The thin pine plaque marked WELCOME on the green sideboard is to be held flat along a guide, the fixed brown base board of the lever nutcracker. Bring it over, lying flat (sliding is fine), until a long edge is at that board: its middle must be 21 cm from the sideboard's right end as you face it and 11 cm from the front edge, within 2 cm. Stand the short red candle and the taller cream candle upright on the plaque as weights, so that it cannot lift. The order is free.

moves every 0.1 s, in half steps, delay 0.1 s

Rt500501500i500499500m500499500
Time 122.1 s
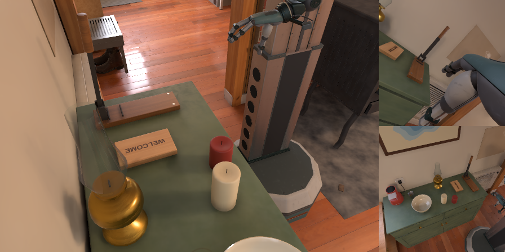C544 R544608461455589489412454489096t515488623i521606624m504606625e530512463

R492500492498498500500t500512501i500488501m500488500
R477498479496496498500t500509501i500492501
R459496461494492496500t500507501i500494500m500495500
R444494448492490496500i500499500
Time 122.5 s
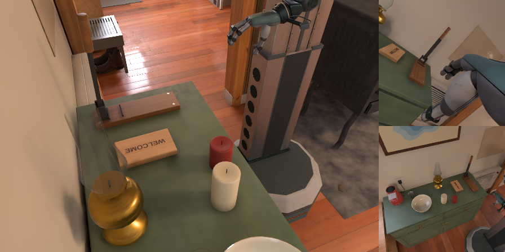C544 R541608458456589486412454488083t515497624i521596625m504596625e530510461

R434494438490490496500t500509501i500494501m500498500
R426494428488492494500t500501500i500499500m500500499
R421492425486492492500t500510501i500493501m500496500
R421492423486494492500t500498500i500501500m500499500
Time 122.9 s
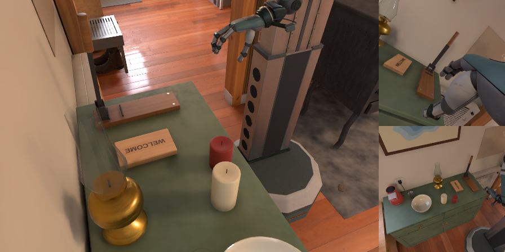C544 R526607443461589476411457485077t515502625i521593626m504596625e532497452

R421492423486496490500t500508500i500496500m500496500
R421492423486498490500t500495499i500503499m500499500
R419492421486498490500
R421492421486500490500m500501500
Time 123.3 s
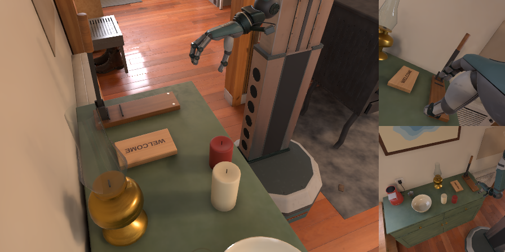C544 R510606426467588466409461487072t515504625i521591626m504593625e536485445

R421492423486502490500
R421492423486502488500
R421492423486504488500
R421492423486504488500
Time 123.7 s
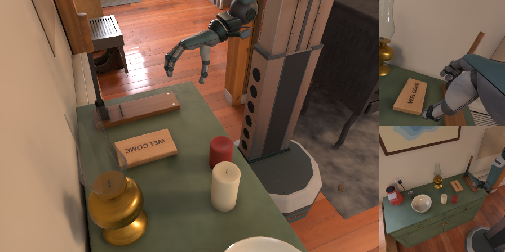C544 R493604408474587457406468492078t515500625i521593625m504593625e539481440

R421494423486506488500
R421494423486506486500
R423494424486506486500
R423492424484508487500
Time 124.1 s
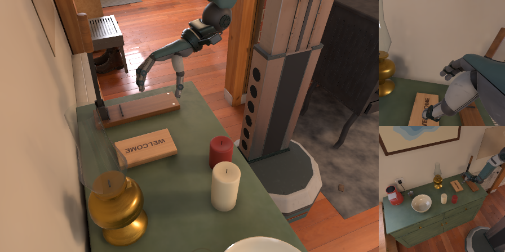C544 R476603390481584449403477499078t515500625i521593625m504594625e540484436

R426494426484508487500
R428494430486508488500
R438496442488508488500
R450496454490506490500
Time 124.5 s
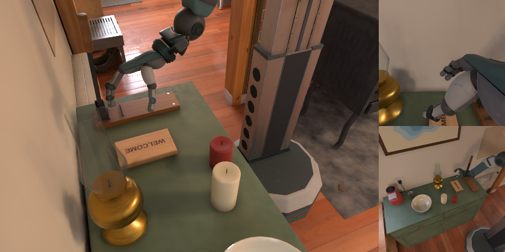C544 R461601374486579441401488507078t515500625i521593625m504594625e541492433

R467498471494504494500
R486500488
hold
hold
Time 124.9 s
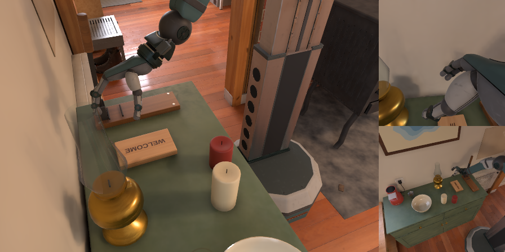C544 R455601368488578438401492510078t515500625i521593625m504594625e541500432

hold
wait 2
R500508502e500508500
R500520502e500520500
R500534500e500534500
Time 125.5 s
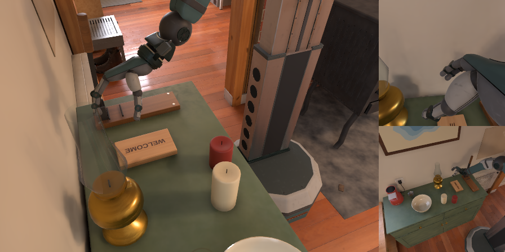C544 R455602368488578438401492510078t515500625i521593625m504594625e541500432

R500544500e500546500
R500552500e500552500
R500550500e500550500
R502546500e500546500
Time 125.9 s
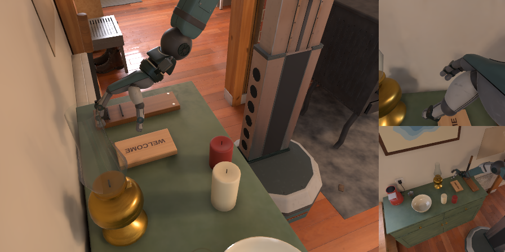C544 R455612368488578438401492510078t515500625i521593625m504594625e541510432

R502540500e500540500
R500536500e500536500
R500536500e500536500
R500538500e500538500
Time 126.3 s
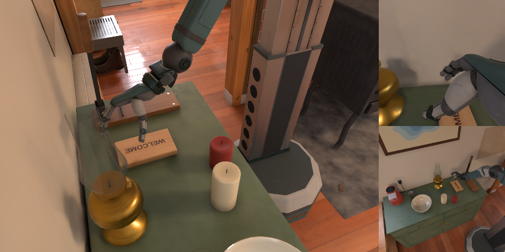C544 R455621368488578438401492510078t515500625i521593625m504594625e541519432

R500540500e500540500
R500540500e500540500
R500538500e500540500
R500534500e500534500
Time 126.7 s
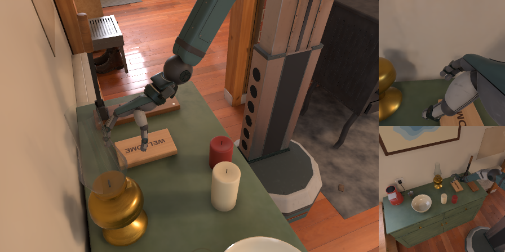C544 R455630368488578438401492510078t515500625i521593625m504594625e541528432

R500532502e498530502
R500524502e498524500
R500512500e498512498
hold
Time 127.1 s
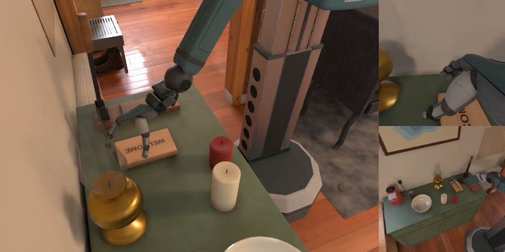C544 R455636368488578438401492510078t515500625i521593625m504594625e541534432

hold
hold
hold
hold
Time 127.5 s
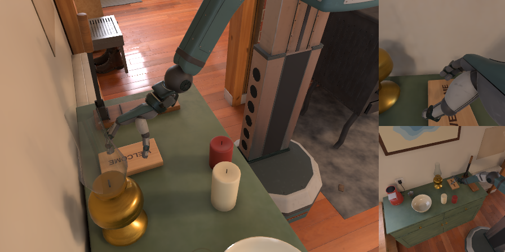C544 R455636368488578438401492510078t515500625i521593625m504594625e541535432

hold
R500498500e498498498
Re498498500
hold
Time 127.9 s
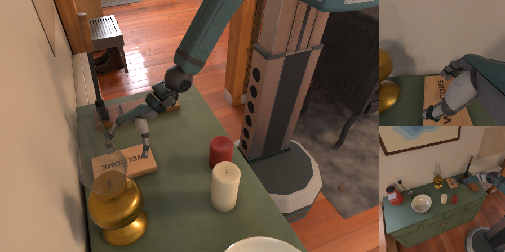C544 R455636368488578438401492510078t515500625i521593625m504594625e541534432

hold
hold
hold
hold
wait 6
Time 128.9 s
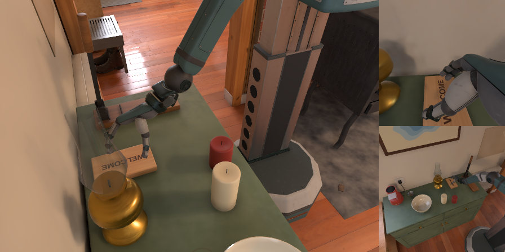C544 R455636368488578438401492510078t515500625i521593625m504594625e541534432

hold
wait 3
R494482494
R486462486498500500500
R477446479
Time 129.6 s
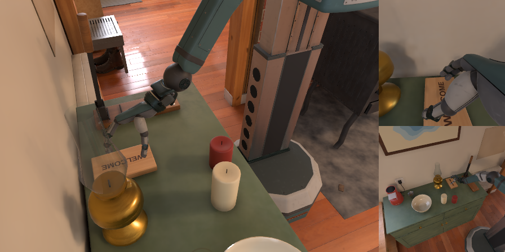C544 R454633367488577438401492510078t515500625i521593625m504594625e541534432

R473434475498500500500
R469422471496500502500
R467414469
R467416471496500500500
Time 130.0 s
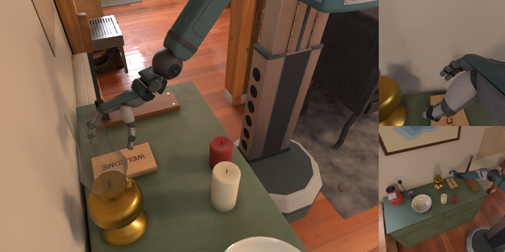C544 R448618361487576436401491510078t515500625i521593625m504594625e542528432

R469424473
R473438479498500500500
R479452483498500500500
R490474490
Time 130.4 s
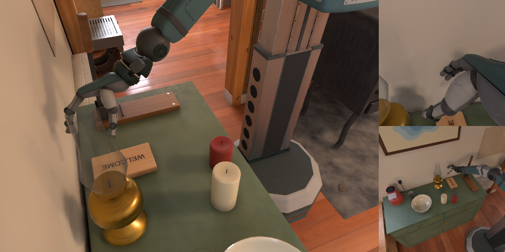C544 R442603356487575435401492511078t515500625i521593625m504594625e542525431

hold
R500498500
hold
R500500500
R500508500e500508500
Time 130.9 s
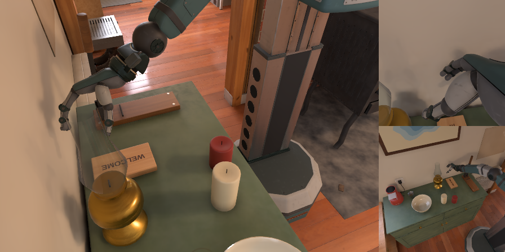C544 R441601355487575435401492511078t515500625i521593625m504594625e542525431

R500518500e500518500
R500532500e500532500
R500542500e500542500
R500552500e500550500
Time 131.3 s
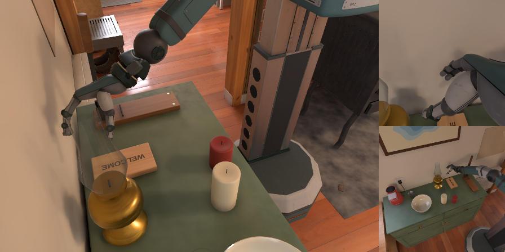C544 R441606355487575435401492511078t515500625i521593625m504594625e542529431

R500544500e500544500
R500542500e502540502
R500536500e500538500
R502538500e500538500
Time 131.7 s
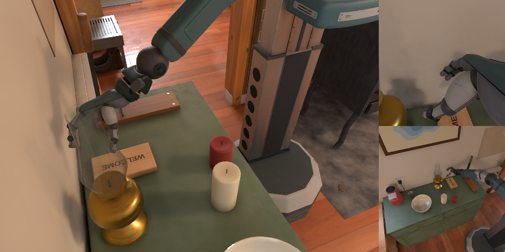C544 R441616355487575435401492511078t515500625i521593625m504594625e542538431

R500540500e500540502
R500542500e500542502
R500540500e500540500
R500536500e500536500
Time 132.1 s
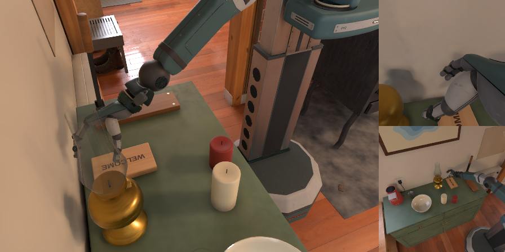C544 R441625355487575435401492511078t515500625i521593625m504594625e542547431

R500532500e502532500
R500532502e500532500
R500534502e500534500
R500536500e502536500
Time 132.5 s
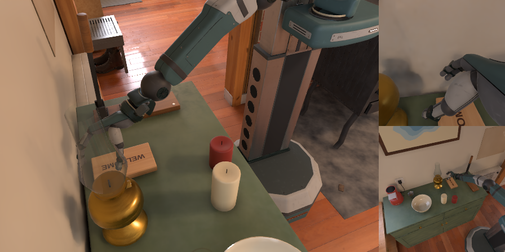C544 R441632355487575435401492511078t515500625i521593625m504594625e542555431

R500536500e500538498
R500530500e500532500
R500518500e502520500
hold
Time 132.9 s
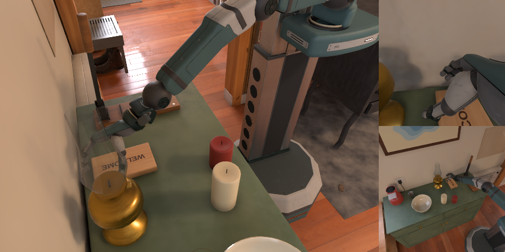C544 R441639355487575435401492511078t515500625i521593625m504594625e542562431

hold
hold
hold
hold
R494518494498500502500
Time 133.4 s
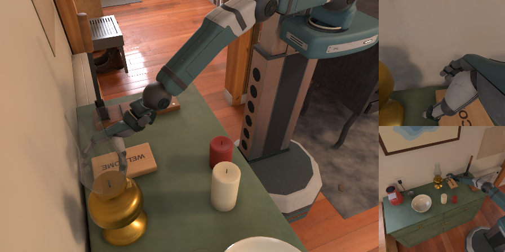C544 R441639355487575435401492511078t515500625i521593625m504594625e542563431

R488534488
R492542490
R498538500
R504526512502500500500
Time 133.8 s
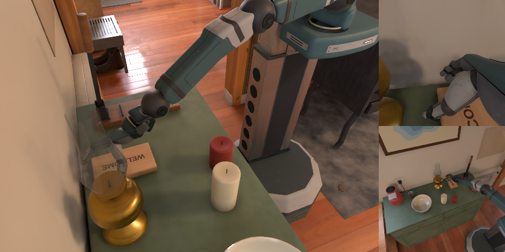C544 R440645353486574434401491511078t515500625i521593625m504594625e542572431

R509512520
R517504527504500500500
R523498531504500500500
R531498539504500498500
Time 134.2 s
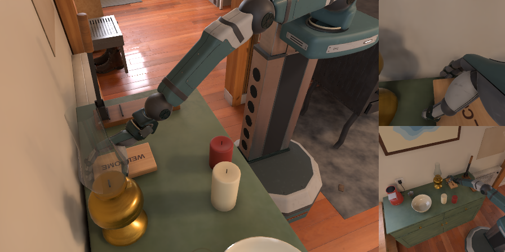C544 R442649357486575436401491510078t516500625i521593625m504594625e542570432

R537500545506500498500
R546500555508500498500
R552500560508500498500
R554500562508500498500
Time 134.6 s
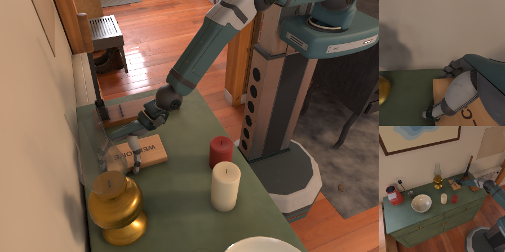C544 R449649367487578439401491510078t516500625i521593625m504594625e542555434

R554500562508500498500
R554500564510500498500
R554500564510500498500m500499501
R554500564510500498500m500498501
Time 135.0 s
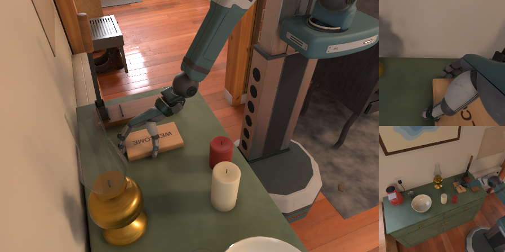C544 R461649381487581443401491510079t516500625i521593625m504594625e544541438

R554500562510500498500
R552500560510500496500
R548500556510500496500t499500500
R542502549508500498500m499499499
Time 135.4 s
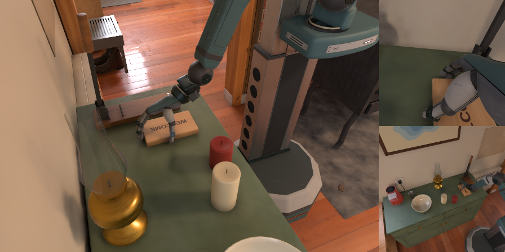C544 R472649396489585449401492509078t516500625i521593625m504594626e546532443

R535502541506500498500
R527500531504500498500
R519500523504500500500m500499500
R507500518500502500500
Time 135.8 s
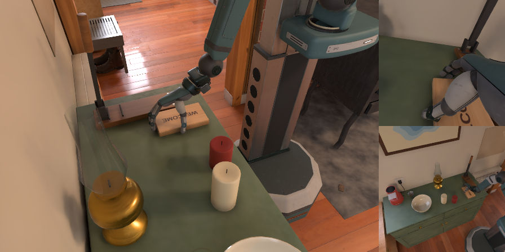C544 R480649405490588453401493509078t515500624i521593625m504593625e548527446

R498500512496504500500
R494500508494506500500
R494502506492508502500t499501500
R494500502t498502500m501500500
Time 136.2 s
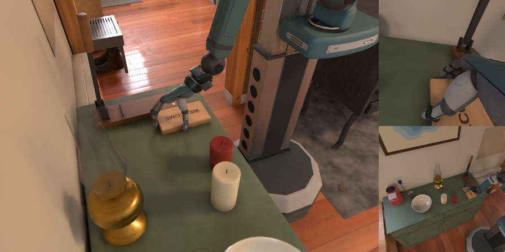C544 R480649408488587452401493512080t517498624i521593625m504593625e548526448

R496500500498502500500t497503500m500501500
R498500498t496505500m500501500
hold
R500498496t496504501i500502500m500502500
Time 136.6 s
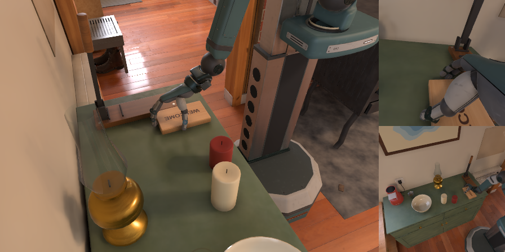C544 R480649408486585449401493515081t517497624i521593625m504593625e547527448

R496490486500498502500t495504501
R493480476500496502500
R499472474500496500500
R509470478500496498500t501499500
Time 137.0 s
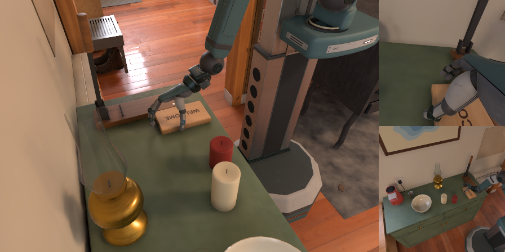C544 R479646405487585449401492513079t513501625i521595625m504595625e548526447

R521464477500494498500t502498500
R533458473502494496500
R549452464502490496500t501498500
R561450460502488496500
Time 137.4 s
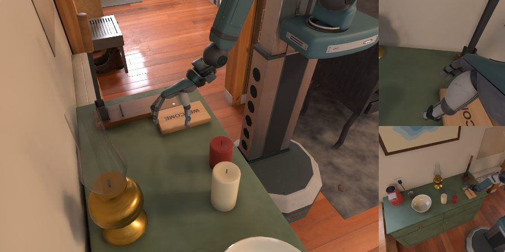C544 R484638400491586449401495509081t514499625i521595625m504595625e553520447

R571452458502488494500
R579458457500486494500
R581468453500486496500
R578476447500484496500
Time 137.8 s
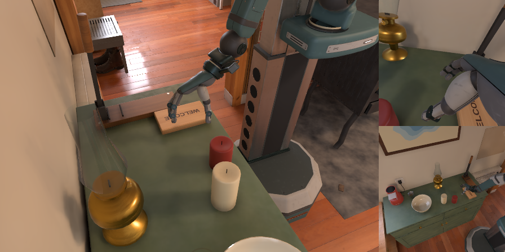C544 R500628392498586449400498499082t515498625i521595625m504595625e564510446

R568484448500484498500
R558490452500486498500
R545496459500488498500
R533500467500492498500
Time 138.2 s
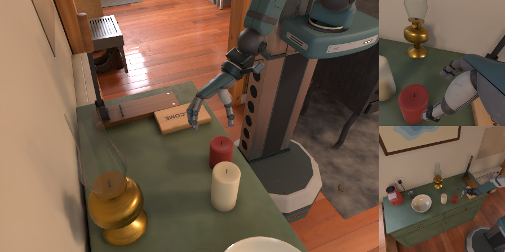C544 R514625382505586450401499489082t515498625i521595625m504595625e572505444

R519500479
R508500492500498500500
hold
hold
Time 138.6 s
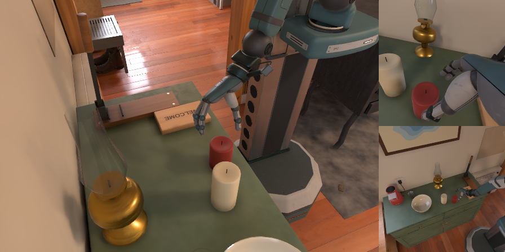C544 R517625379507586450401500485082t515498625i521595625m504595625e574505442

R502518490500498500500
R503538482t500503500i500497500m500497500
R503550476500496500500i500496500m500498500
R505550474500496500500i500495500m500496500
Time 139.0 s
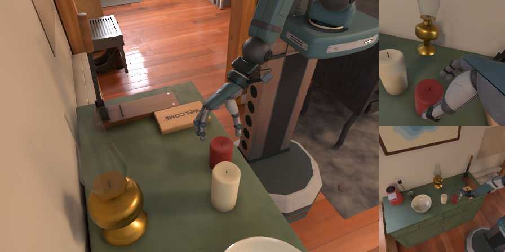C544 R518630376508586450401500484079t515500625i521593625m504594625e572508439

R503542478500496500500t500503500m500496500
R503532484
R502518490t500503500
Rt500504500i500496500m500498500
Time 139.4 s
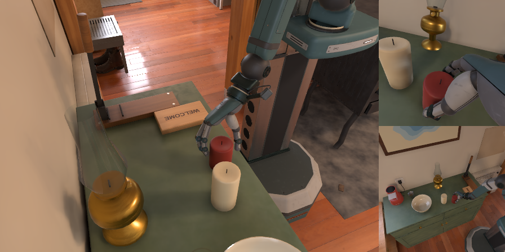C544 R519639372509586450402500481072t515503625i521590625m504590625e568515433

Rt500501500i500499500m500499500
Rt500504500i500495500m500497500
Rt500502500i500495500m500495500
Rt500509500i500489500m500488500
Rt500510500i500499500
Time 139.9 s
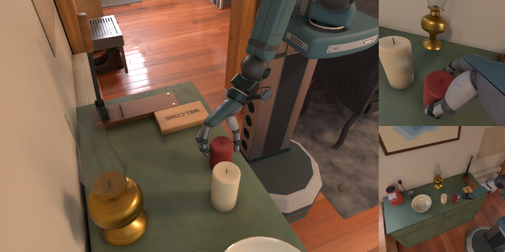C544 R519639372509586450402500481064t515507625i521585625m504586625e568516433

Rt500500499i500499500m500499500
Rt501507499i500495499m500500499
Rt501516499i500489499m500496499
Rt501522498i500487499m500494499
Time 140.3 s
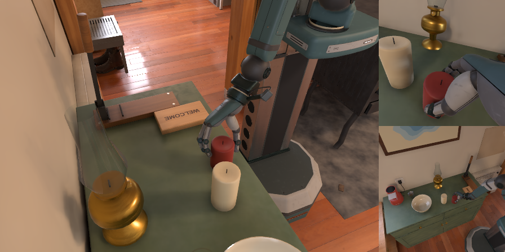C544 R519639372509586450402500481059t515508624i521582625m504582625e568516433

Rm500494499
Rt501523497i499485498m500491498
hold
Rt502522497
hold
R500498502
R500488504
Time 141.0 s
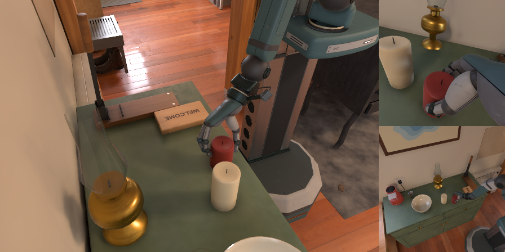C544 R519639372509586450402500481056t515510624i521581625m504581625e568516433

R498476508
R493472524500504500500
R485472541500508500500
R480472557500512500500
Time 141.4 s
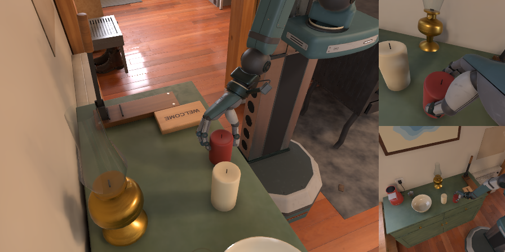C544 R517635376508586450401500484056t515510624i521581625m504581625e569513435

R476472571500514500500
R473474583500518500500
R469478589500520500500
R469486593500520500500
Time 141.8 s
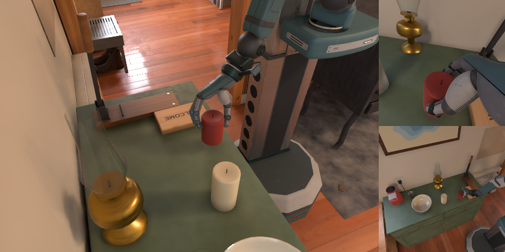C544 R512629391502586449400500495056t515510624i521581625m504581625e570507444

R469492593500520500500
R469496593500520500500
R471500589502520500500
R474500577500518500500
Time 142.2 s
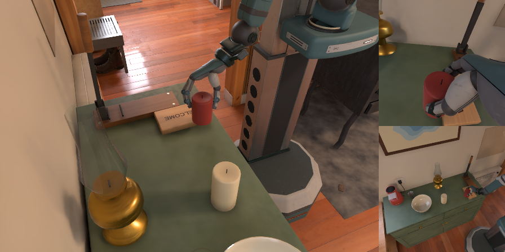C544 R505628410494586449401500511056t515510624i521581625m504581625e568504453

R480500565500514500500
R484500551502512500500
R487502538500508500500
R493502522
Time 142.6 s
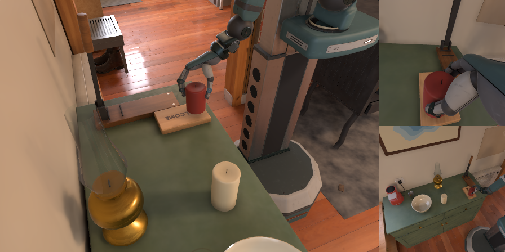C544 R501628422490586450402500521056t515510624i521581625m504581625e567503458

hold
R500498502500500500500
hold
R500500500
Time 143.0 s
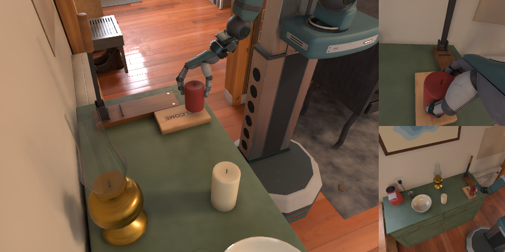C544 R500629424489586451402500522056t515510624i521581625m504581625e566504459

R498512500
R498526500
R498528500
R498520498t500517498i500489499m501494499
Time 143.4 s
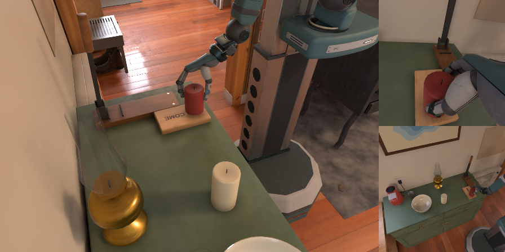C544 R500632424489586451402500522056t515510624i521581625m504581625e564506458

R500510500t500506500i500496500m500498500
Rt500499500i500501500m500501500
Rt500497500i500503500m500503500
Rt500495500i500505500m500505500
Rt500494500i500509500m500507500
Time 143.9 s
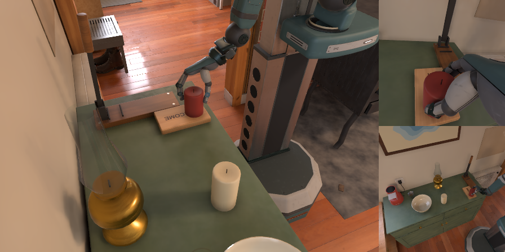C544 R499634424489586451402500522060t515507624i521583625m504583625e561507457

Rt500497500i500506500
Rm500503500
hold
hold
R502482508500502500500t501495500i500505500m500505500
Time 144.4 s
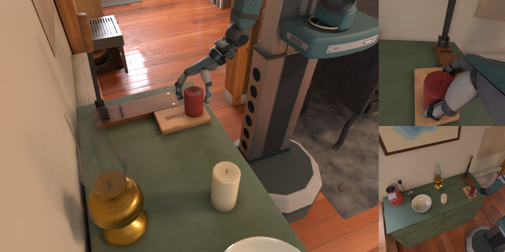C544 R499634424489586451402500522072t515503624i521590625m504590625e561508457

R505462518
R505454522500504500500m500504500
R505458516t500499500
R498460496500498500500
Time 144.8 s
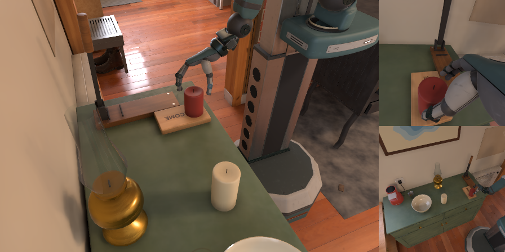C544 R500627427488586451403500524081t515498624i521595625m504595625e566503460

R493456474500494502500
R492450450498490502500
R494448432498486502500
R499454416500482502500
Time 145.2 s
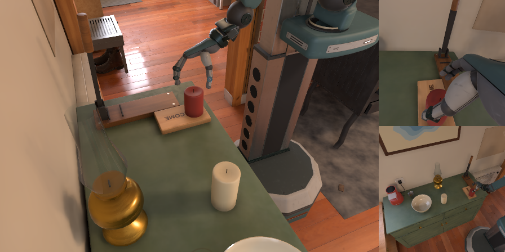C544 R499617420489586450402499519081t515498624i521595625m504595625e574498461

R505464402500480502500
R513480394498480500500
R518494391498480500500
R524508391498478500500
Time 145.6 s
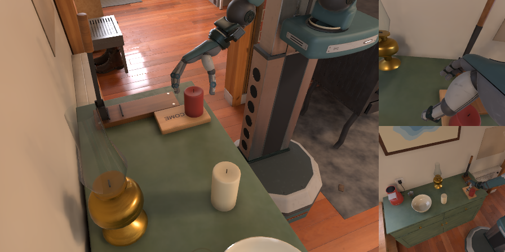C544 R501611400496586449400498505081t515498624i521595625m504595625e578497457

R531514393500478500500
R535518395500478500500
R535516395500480500500
R533512395500482500500
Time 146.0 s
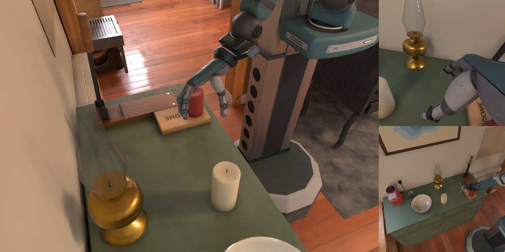C544 R508614378504586449401498489081t515498624i521595625m504595625e576501447

R531508397500482498500
R527506405500484498500
R523504419500488500500
R518504437500490500500
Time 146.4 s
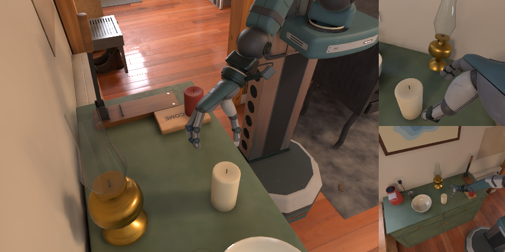C544 R514616357511586451403499476081t515498624i521595625m504595625e576507438

R512504454500494500500
R507504474
R504502490500498500500
R502500500500500500500
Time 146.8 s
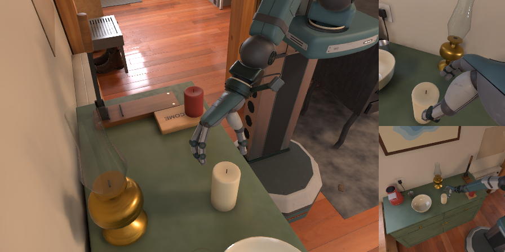C544 R516617349514586451404500472081t515498624i521595625m504595625e576510433

hold
R500502498
R504516492500498500500
R505534484t500501500i500499500
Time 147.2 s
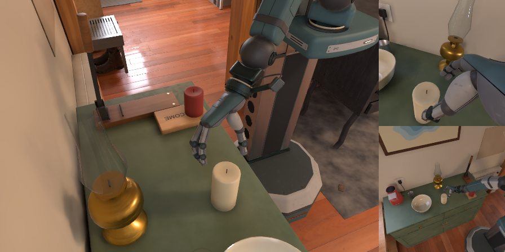C544 R516617348514586451404500472081t515498624i521595625m504595625e576510432

R505544478500496500500t500507501i500496501m500498500
R507548476t500505500i500495500m500495500
R507542480500498500500t500504500
R506530486500498500500t500499500i500501500m501500500
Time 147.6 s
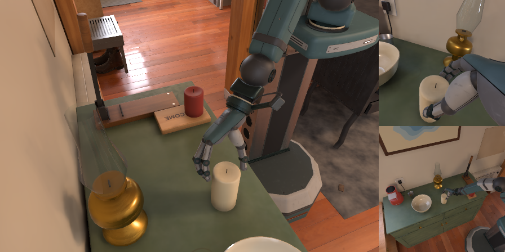C544 R518626344515586452405500470072t515503625i521590626m504592625e573516427

R504516492t500506500i500497500m500497500
Rt500499500i500501500m500499500
Rt500507500i500495500m500497500
Rt500503500m500495500
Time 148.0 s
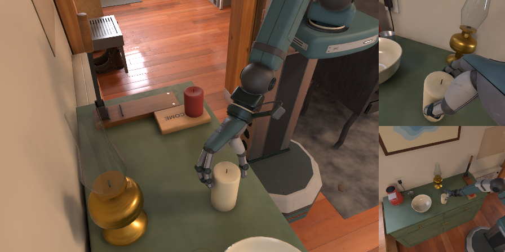C544 R519629342516586452405500469069t515505625i521589626m504590625e572519425

Rt500510500i500489500m500488500
Rt500509500i500490500m500489500
Rt500503500i500499500m500501500
Rt500512499i500496499m500500499
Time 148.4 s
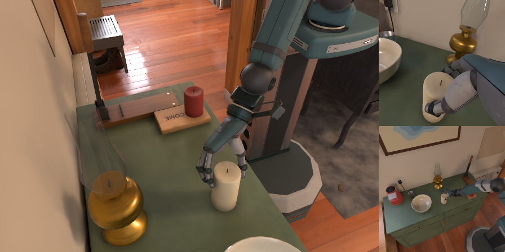C544 R518629342516586452405500469058t516510625i521584626m504584626e572519425

Rt501520497i500491499m500497499
Ri499489499m500495499
Rt501521497i499485499m500490499
Ri499484499
hold
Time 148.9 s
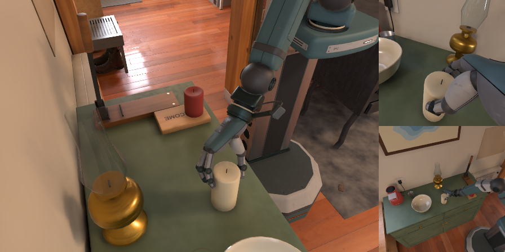C544 R519629342516586452405500469056t516513625i521583626m504584625e572519425

Ri500485498
R498498502
R496488504
R494476510500502500500
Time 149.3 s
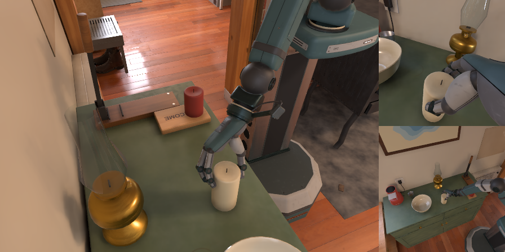C544 R518629343516586452405500469055t516512625i521582625m504583625e572519425

R487468526498504500500
R480468547500508500500
R470470565500512500500
R463470577500514500500
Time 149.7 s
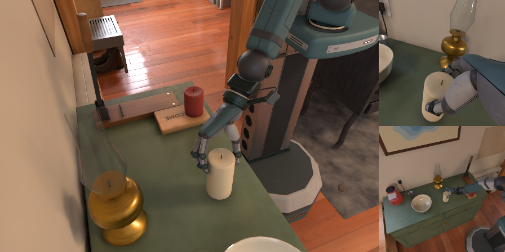C544 R515623350513586451404500473055t515512625i521582625m504583625e573515429

R457474585500516500500
R455480592500518500500
R453486596500518500500
R453492596500518500500
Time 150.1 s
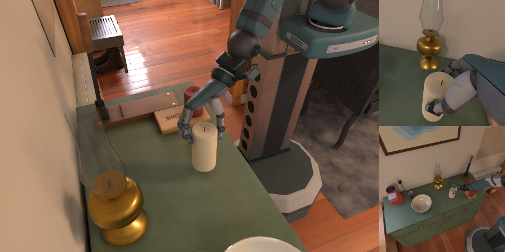C544 R505619368507586449401500486055t515512625i521582625m504583625e572508438

R453496596500520500500
R451498596500520500500
R451500598502520500500
R453500598502520500500
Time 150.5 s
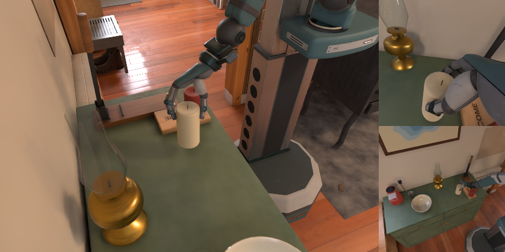C544 R495618388500586449400500501055t515512625i521582625m504583625e569506447

R455498596500520500500
R455498592500520500500
R461498579500516500500
R468500567502514500500
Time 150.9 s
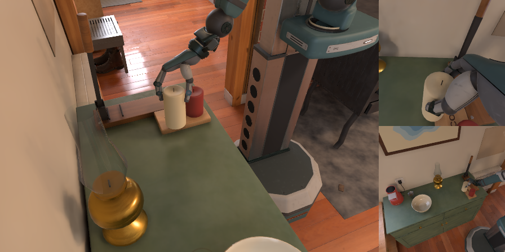C544 R485618407492586450401500515055t515512625i521582625m504583625e566505454

R476500551502510502500
R483500537500508502500
R491500520500504500500
hold
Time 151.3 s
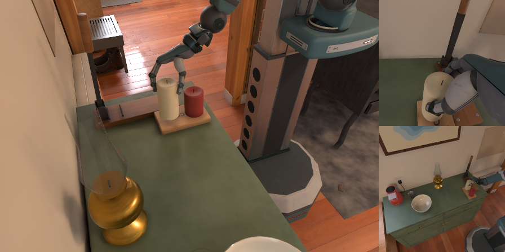C544 R480619416489586450402500522055t515512625i521582625m504583625e564505458

hold
hold
R502512502
R502524504
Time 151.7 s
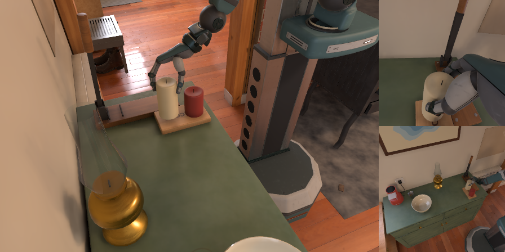C544 R480619417489586451402500522055t515512625i522582625m504583625e564505458

R502526504
R502520502
hold
R502502500500500500500
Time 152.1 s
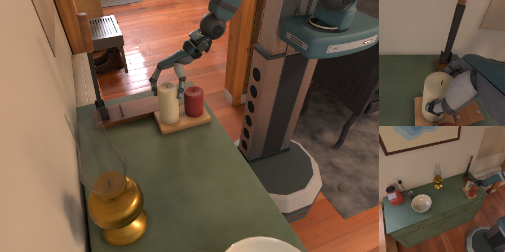C544 R480624417489586451402500522055t516512625i522582625m504583625e561508457

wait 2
R500502500t500517498i499490499m501493499
Rt500506500i499497500m500498500
Rt500499500i500501500m500501500
Rt500497500i500503500m500503500
Rt500495500i500504500m500505500
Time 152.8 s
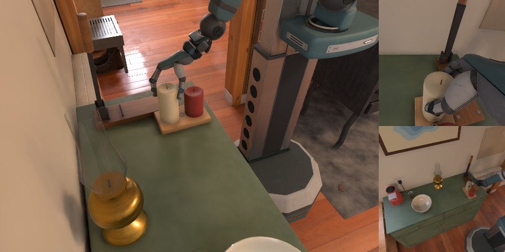C544 R480625417489586451402500522059t516510625i522584625m504584626e561508457

Rt499492500i500507500m500507500
Rt499495500m500504500
Ri500502500
R500496502t500497500i499502500m500503500
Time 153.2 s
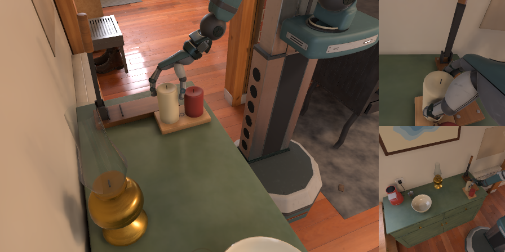C544 R480625417489586451402500522072t515504625i522591626m504590626e561508457

R502480510500502500500
R507462520500504500500
R513446530500504500500i500501500
R519436533500506500500t500493500i500508500m500507500
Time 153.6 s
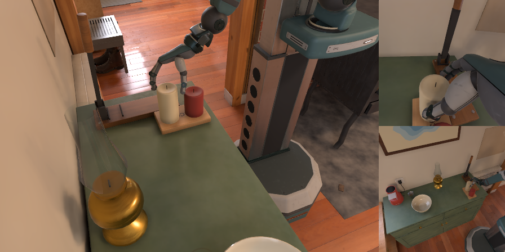C544 R481619420488586451403500524076t515501625i521592626m504593626e563505459

R535440535t500487498i500513499m500513500
R551446534500504500500
R561456532i500505499
R563462530
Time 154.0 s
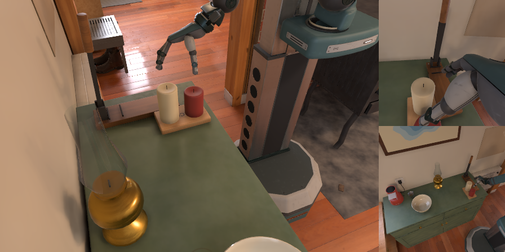C544 R489607427486586451404499527096t515489623i521605624m504605626e576496465

R553472522
R539480517500500500500
R520490509
R508496502500500498500
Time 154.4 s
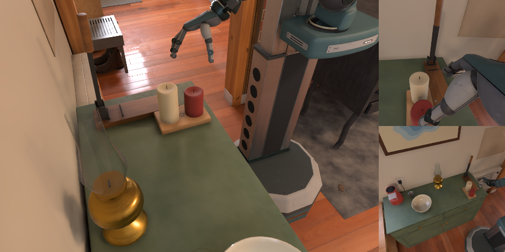C544 R499601432485586451404499528096t515488623i521605624m504606626e589491470

hold
hold
hold
hold
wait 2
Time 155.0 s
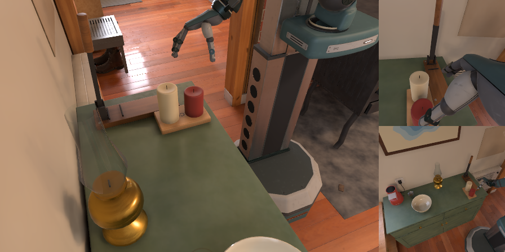C544 R500601432486586451404500528096t515488623i521605624m504606626e590490470

hold
hold
hold
hold
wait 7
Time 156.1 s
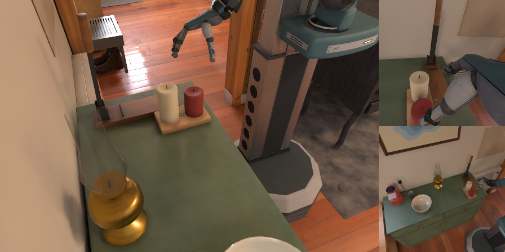C544 R500601432486586451404500528096t515488623i521605624m504606626e590490470

hold
hold
hold
hold
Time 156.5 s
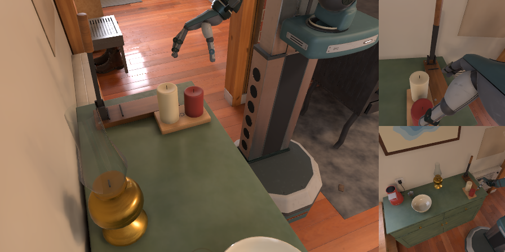C544 R500601432486586451404500528096t515488623i521605624m504606626e590490470

done
